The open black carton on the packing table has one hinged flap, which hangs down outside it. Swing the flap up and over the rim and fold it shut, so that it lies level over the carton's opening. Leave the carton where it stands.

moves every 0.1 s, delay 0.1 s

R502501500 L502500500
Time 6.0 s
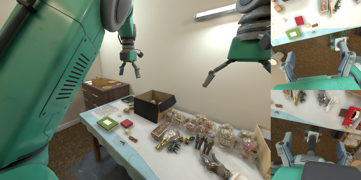C518 R568525308500600500574500433116e564480225 L491527380500600500574500433116e486476296 E542518

E490503
E465511
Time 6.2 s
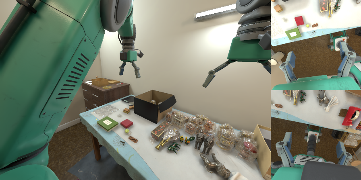C518 R568525309500600500574500433116e564480225 L491527380500600500574500433116e486476296 E542518

E432521
E401530
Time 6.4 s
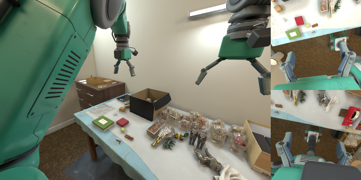C520 R561524313500600500579500439116e563479230 L479527378500600500579500439116e480476295 E538520

E383535
E382536
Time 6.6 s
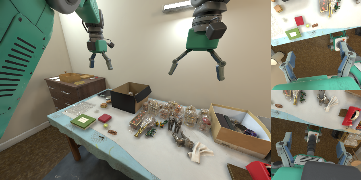C524 R540522325500600500591500458116e560477244 L445525370500600500591500458116e465474288 E525523

L501501501 E400530
E433520
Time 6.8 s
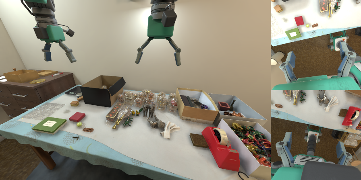C528 R512520332500600500598500483116e553475259 L409523351500600500598500482116e449472277 E510528

hold
hold
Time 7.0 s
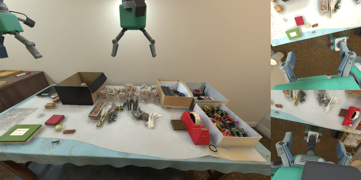C531 R496519332500600500600500497116e547474266 L391522336500600500600500497116e442471270 E502530

hold
hold
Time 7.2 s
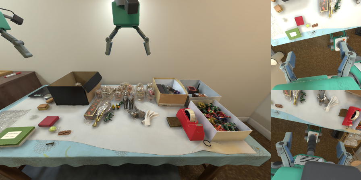C531 R493519332500600500600500500116e546474267 L388521334500600500600500499116e441470268 E500531

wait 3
B500503502
B500511506
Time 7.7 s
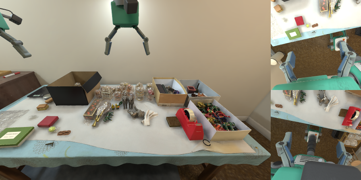C531 R493519332500600500600500500116e546474267 L388521333500600500600500500116e441470268 E500531

B500521511
B500530515
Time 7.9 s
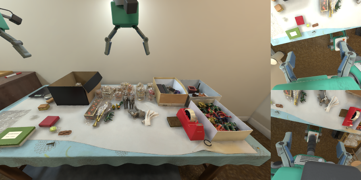C531 R493519332499600500600501500116e544474267 L388521333500600500600500500116e439470268 E500531

B500539520
B499547525
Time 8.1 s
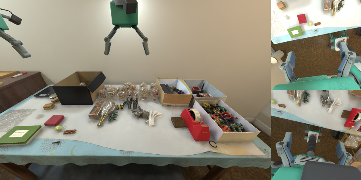C531 R492519332499600500600501500116e542474267 L387521333499600500600501500116e437470268 E500531

B499554529
B499559532
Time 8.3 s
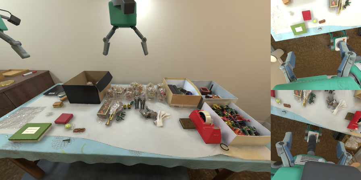C531 R491519332500600500600500500116e542475267 L386521333500600500600500500116e437470268 E500531

B499562534
B499565535
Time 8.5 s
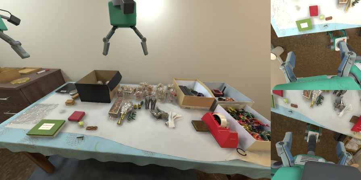C531 R492519332500600500600500500116e543475267 L386521333500600500600500500116e438470268 E500531

B499568536
B499568537
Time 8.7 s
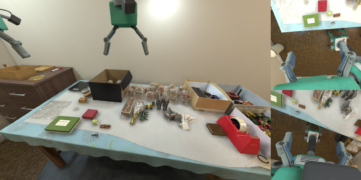C531 R492519332500600500600500500116e544474267 L387521333500600500600500500116e439470267 E500531

B499567537
B499564535
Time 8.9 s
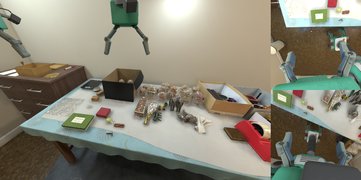C531 R493519331500600500600500500116e546473265 L388522333500600500600500500116e441470266 E500531

B498561533
B498555530
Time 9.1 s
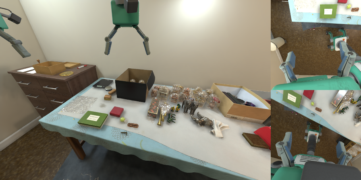C531 R494519331501600500600499500116e548473265 L389522333501600500600499500116e443470266 E500531

B499548526
B500540522
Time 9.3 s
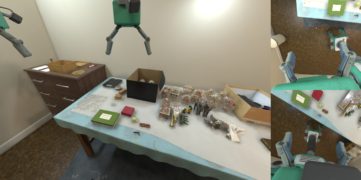C531 R495519332500600500600500500116e549473265 L390522333501600500600499500116e444470266 E500531

B500533518
B500524512
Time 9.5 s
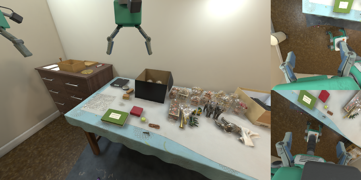C531 R495519332500600500600500500116e551472265 L390522333501600500600499500116e445470266 E500531

B500514507
hold
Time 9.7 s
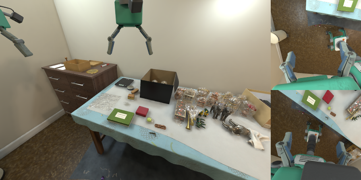C531 R496519332500600500600500500116e551472265 L391522333501600500600499500116e446470266 E500531

hold
hold
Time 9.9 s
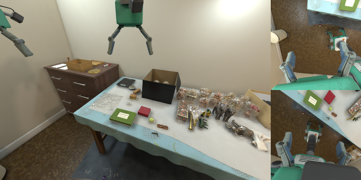C531 R496519332500600500600500500116e552472265 L391522333501600500600499500116e447470266 E500531

hold
hold
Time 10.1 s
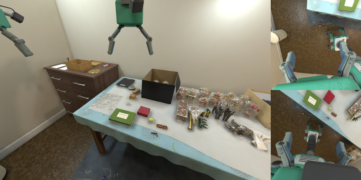C531 R496518332500600500600500500116e550472265 L391521333500600500600500500116e445470266 E500531

hold
hold
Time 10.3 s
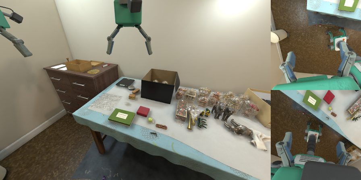C531 R495518332500600500600500500116e548472265 L390521333500600500600500500116e443470266 E500531

hold
hold
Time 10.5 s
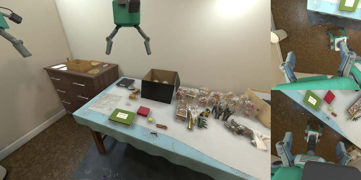C531 R494519332500600500600500500116e548473265 L389521333500600500600500500116e443470266 E500531

hold
R513508504501504504500e514498504
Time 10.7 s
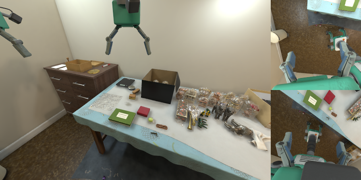C531 R494519332500600500600500500116e548473265 L389521333500600500600500500116e443470266 E500531

R525517509502508507500e531494505
R535524513502511510500
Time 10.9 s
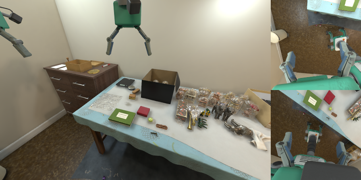C531 R496520332498600501600502497116e552472266 L389522333500600500600500500116e443470266 E500531

R539526515503513512500
R538526515504513513500
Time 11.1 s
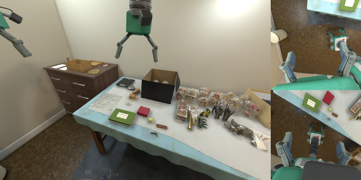C531 R503525335491600502599509489116e561470266 L389521333500600500600500500116e443470266 E500531

R535524514505514513500
R533523514505515512500
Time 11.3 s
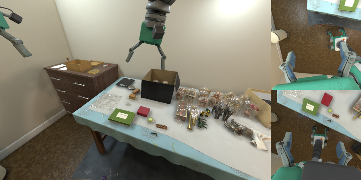C531 R511531339482598507596519480116e570469266 L389521333500600500600500500116e443470266 E500531

R532522513505515511500
R531522513505515511500
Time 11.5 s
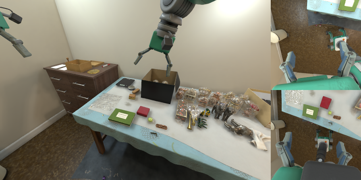C531 R518537342474596513591529470116e577468265 L389521333500600500600500500116e442470266 E500531

R531522514505515511500
R530521514505515510500
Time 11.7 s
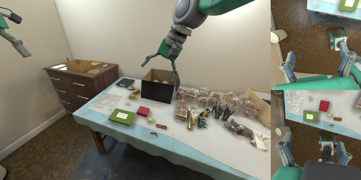C531 R524542345468593520584538461116e584468264 L389521333500600500600500500116e442470266 E500531

R530521513505515509500
R529521513506515509500
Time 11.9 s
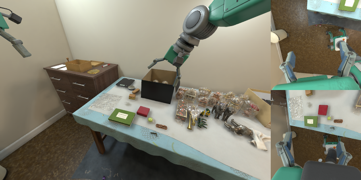C531 R531547348463589527576546453116e589469264 L389521333500600500600500500116e442470266 E500531

R529521513506515510494
R528520514506516510500
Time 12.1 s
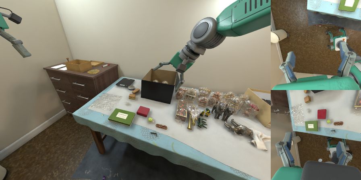C531 R537551351460585535567553447116e594470264 L389521333500600500600500500116e442470266 E500531

R528520514506516509489
R527520513506516509500
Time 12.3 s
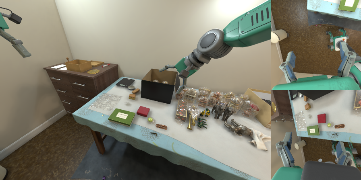C531 R543556354459580543556560442111e599472264 L389521333500600500600500500116e442470266 E500531

R526520513506516509495
R526520513506515509500
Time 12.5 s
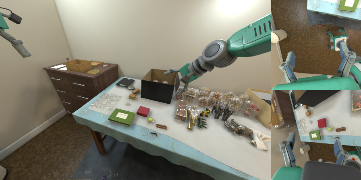C531 R549560357459575552544566439105e603474265 L389521333500600500600500500116e442470266 E500531

R525520513506515510496
R525519514506516510500
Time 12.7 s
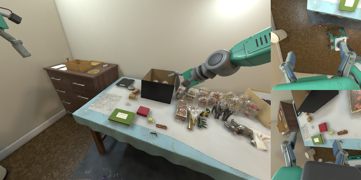C531 R554565360460570560532571438100e607477267 L389521333500600500600500500116e442470266 E500531

R524518513506516510495
R523517513506515510500
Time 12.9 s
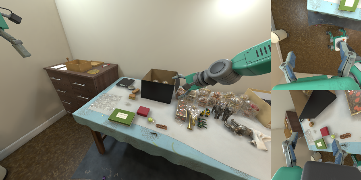C531 R559569363463564567519576438096e612481269 L388521333500600500600500500116e442470266 E500531

R522517513506515510495e516522512
R521518513507515510500e514524513
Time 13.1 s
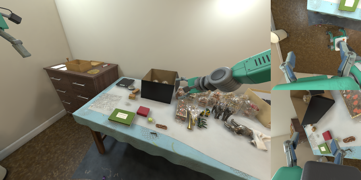C531 R564573366466558574506580440091e617486272 L388521333500600500600500500116e442470266 E500531

R520518513507515510495e514526513
R520517513507515509500
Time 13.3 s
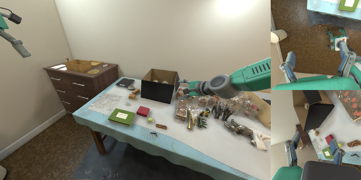C531 R569577369471552580493582444086e620492274 L388521333500600500600500500116e442470266 E500531

R520517513508515508500
R520518514509516507500
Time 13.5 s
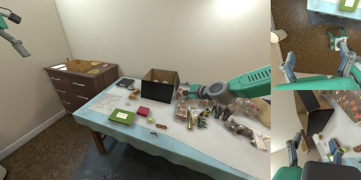C531 R573581372477546586481584450081e623498277 L388521333500600500600500500116e441470266 E500531

R520518515509516506500
R519518516510516505500
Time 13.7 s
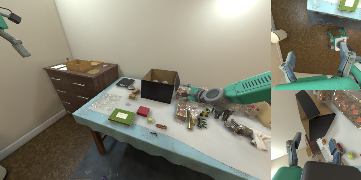C531 R577585376485539591470586458081e625504280 L388521333500600500600500500116e441470266 E500531

R518519516511515503500
R516518516512515501500
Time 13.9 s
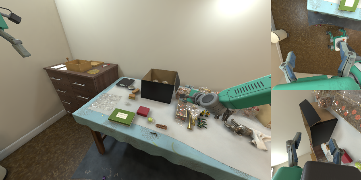C531 R581589379495532594462587468081e625511285 L388521333500600500600500500116e441470266 E500531

R514517517513514500500
R511516517514513499500
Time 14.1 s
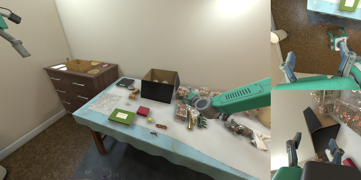C531 R585593383506524597459589480081e622518289 L388521333500600500600500500116e441470266 E500531

R508515516514513498500 L501499499
R505512513512511498500
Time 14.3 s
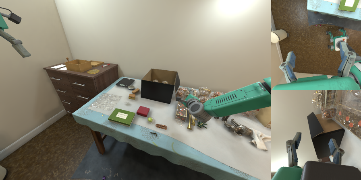C531 R587596387516514598458590494081e619525294 L388521333500600500600500500116e441470266 E500531

R502509510509507498500
R501504505505504499500
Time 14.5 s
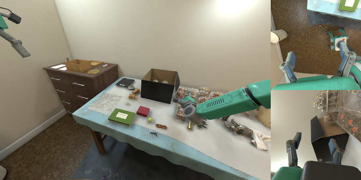C531 R588599390524505597459591506081e614532298 L388521333500600500600500500116e441470266 E500531

hold
hold
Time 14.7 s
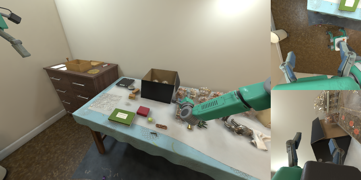C531 R589601391527500596461591511081e612536300 L388521333500600500600500500116e441470266 E500531

hold
L501499499
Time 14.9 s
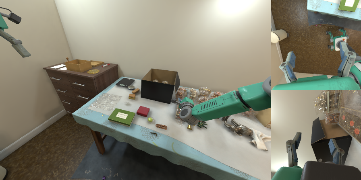C531 R589601392528500596460591511081e611536300 L388521333500600500600500500116e441470266 E500531

hold
R501500502501500500500
R500502506503502501500
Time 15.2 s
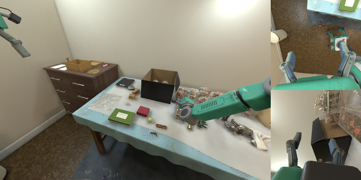C531 R589601392528500596460591511081e612536300 L388521333500600500600500500116e441470266 E500531

R500505511504504502500
R500507515505504503500
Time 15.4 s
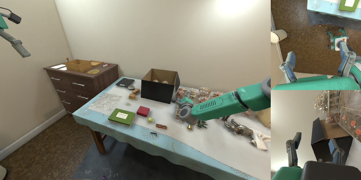C531 R589601393529499596460591513081e610537301 L388521333500600500600500500116e441470266 E500531

R500506518506505503500
R499506521506506504500
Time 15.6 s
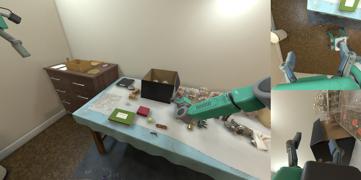C531 R589603396532496595459589518081e607541303 L388521333500600500600500500116e441470266 E500531

R500505522505506504500
R501504522503505504500
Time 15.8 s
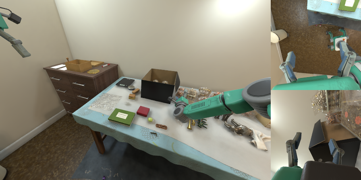C531 R588604401536492593457587524081e603546304 L388521333500600500600500500116e441470266 E500531

R503502521502504504500
R504499519501503503500
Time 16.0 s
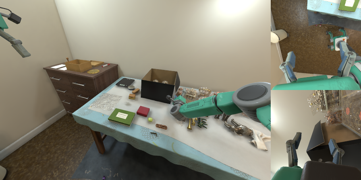C531 R588605406541491591456585528081e599551306 L388521333500600500600500500116e442470266 E500531

R505496515501502502500
R505493512
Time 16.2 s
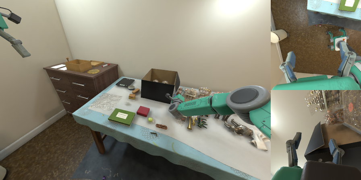C531 R589605411543491590455584530081e596554306 L388521333500600500600500500116e442470266 E500531

R505492508
R504490504
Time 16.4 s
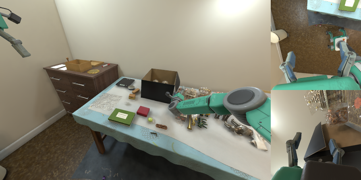C531 R590604414544491589454583531081e595555306 L388521333500600500600500500116e442470266 E500531

R505489501
R508489498499500500500
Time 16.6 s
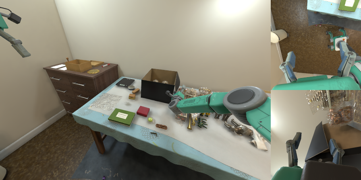C531 R591602415544491589454583531081e595554306 L388521333500600500600500500116e442470266 E500531

R511489496
R514489496499499500500
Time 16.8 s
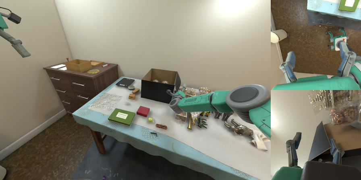C531 R592600415544491590454584530081e597552306 L388521333500600500600500500116e442470266 E500531

R515487496498498500500
R516485495497498499500
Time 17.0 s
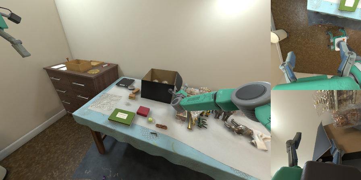C531 R595598414543492590454584529081e599549305 L388521333500600500600500500116e442470266 E500531

R515480496496497499500
R513476497495497499500
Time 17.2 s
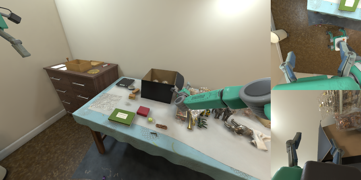C531 R598595413542494591455585527081e604545304 L388521333500600500600500500116e442470266 E500531

R509472499494496498500
R505470502493495497500
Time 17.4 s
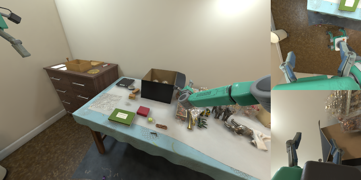C531 R601590412539497592455586522081e608539302 L388521333500600500600500500116e442470266 E500531

R500468505492493496500
R494468508491491496500
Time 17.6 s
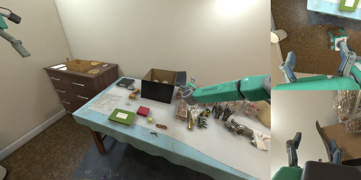C531 R602583413536501593456588516081e611533300 L388521333500600500600500500116e441470266 E500531

R488469511490490495500
R482473515489489494500
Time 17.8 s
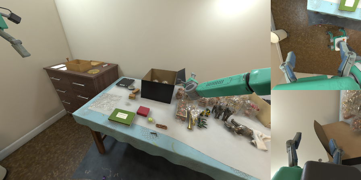C531 R600576415529506595458591507081e612526298 L388521333500600500600500500116e441470266 E500531

R476479518488488494500
R473486520487488494500
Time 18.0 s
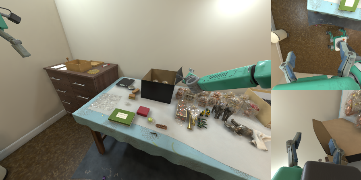C531 R596571418522513597463593496081e610521297 L388521333500600500600500500116e441470266 E500531

R471492520488489493500
R471499519489489493500
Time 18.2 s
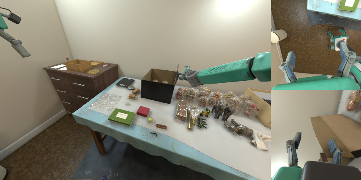C531 R590568423514521597468593484081e605517298 L388521333500600500600500500116e441470266 E500531

R474505518490490494500
R478509516491491494500
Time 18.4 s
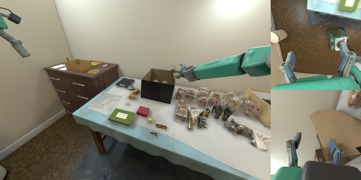C531 R584567428507529595475593474081e598516301 L388521333500600500600500500116e441470266 E500531

R482510512493493495500
R486511508495495497500
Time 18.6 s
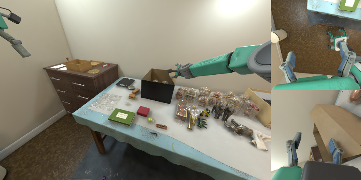C531 R579569431502535593482592466081e589518303 L388521333500600500600500500116e442470266 E500531

R491510505497497498500
R495510503499498499500
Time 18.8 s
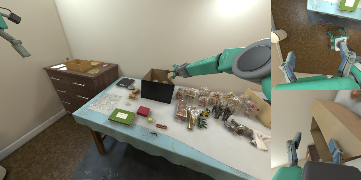C531 R575572434499539592486591461081e583520305 L388521333500600500600500500116e442470266 E500531

R498508501
R500507499500500500500
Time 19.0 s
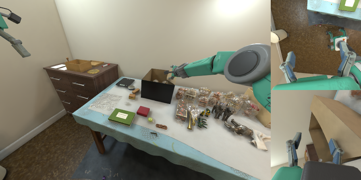C531 R574574435498540592487591460081e581523306 L388521333500600500600500500116e442470266 E500531

R501505499
R501506499
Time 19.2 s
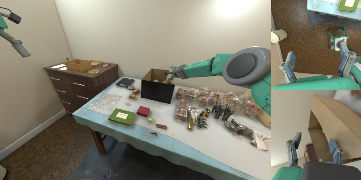C531 R573575435498540592487591460081e580524306 L388521333500600500600500500116e442470266 E500531

R501506499
hold
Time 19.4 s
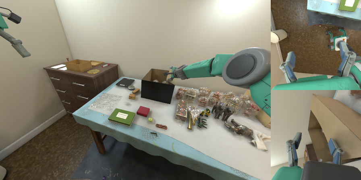C531 R573576435498540592487591460080e581524307 L388521333500600500600500500116e442470266 E500531

hold
hold
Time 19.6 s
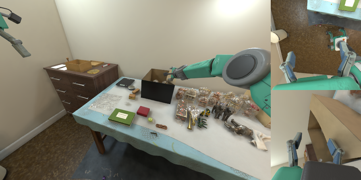C531 R573577435498540591487591460079e581525307 L388521333500600500600500500116e442470266 E500531

hold
R504491496
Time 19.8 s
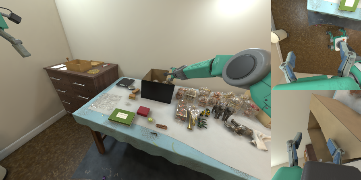C531 R573577435498540591487591460078e581525307 L388521333500600500600500500116e442470266 E500531

R507480493500500500517
R510470488
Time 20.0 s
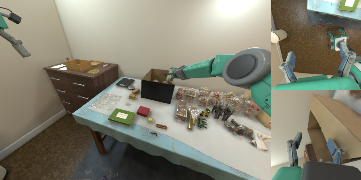C531 R574576434498541591487591459079e581523306 L388521333500600500600500500116e442470266 E500531

R514468482500500500535
R519469476
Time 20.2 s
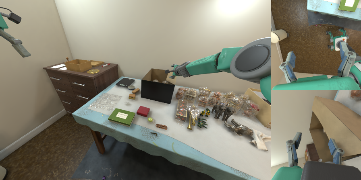C531 R575570432498540591487591460081e583517304 L388521333500600500600500500116e442470266 E500531

R524473471
R528477466
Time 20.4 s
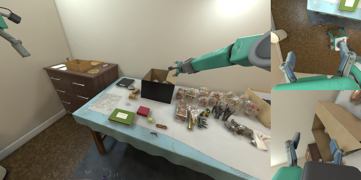C531 R579563427498540592487591460096e589509300 L388521332500600500600500500116e442470266 E500531

R530481463
R529486465
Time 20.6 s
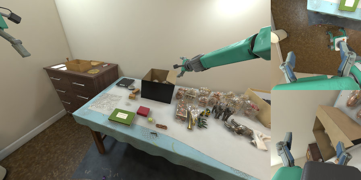C531 R585558420498540592487591460116e598502294 L388521333500600500600500500116e442470266 E500531

R527491468
R524494472
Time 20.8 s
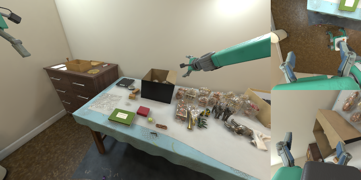C531 R591554413498540592487591460116e606497287 L388521333500600500600500500116e442470266 E500531

R520496477
R512498487
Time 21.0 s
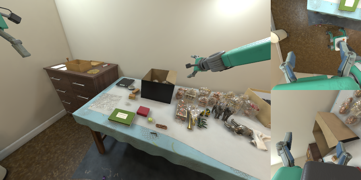C531 R596553407498540592487591460116e613495282 L388521333500600500600500500116e441470266 E500531

R505499495
hold
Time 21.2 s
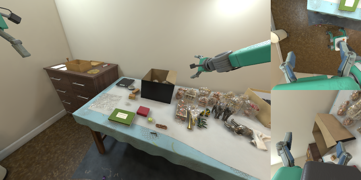C531 R598552404498540592487591460116e616494279 L388521333500600500600500500116e441470266 E500531

hold
hold
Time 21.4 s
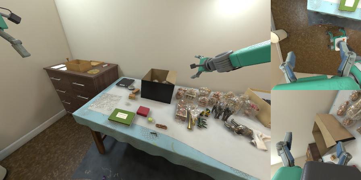C531 R598552403498540591487591460116e616494279 L388521333500600500600500500116e441470266 E500531

hold
hold
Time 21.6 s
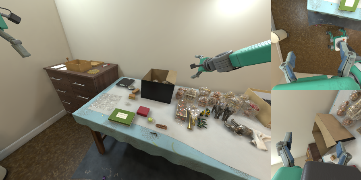C531 R598552403498540591487591460116e616494279 L388521333500600500600500500116e441470266 E500531

R502499499
hold
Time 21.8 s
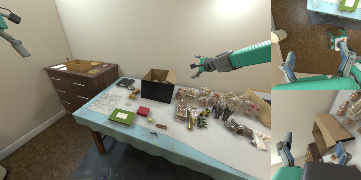C531 R598552403498540591487591460116e616494279 L388521333500600500600500500116e441470266 E500531

hold
hold
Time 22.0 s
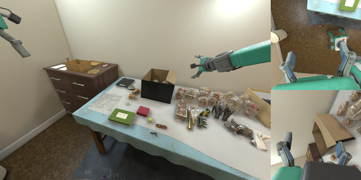C531 R599552403498540591487591460116e616494279 L388521333500600500600500500116e441470266 E500531

hold
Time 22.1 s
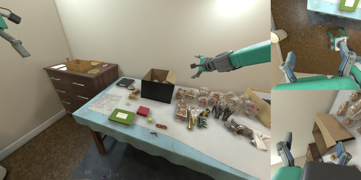C531 R599552403498540591487591460116e616494279 L388521333500600500600500500116e441470266 E500531

hold
hold
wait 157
done
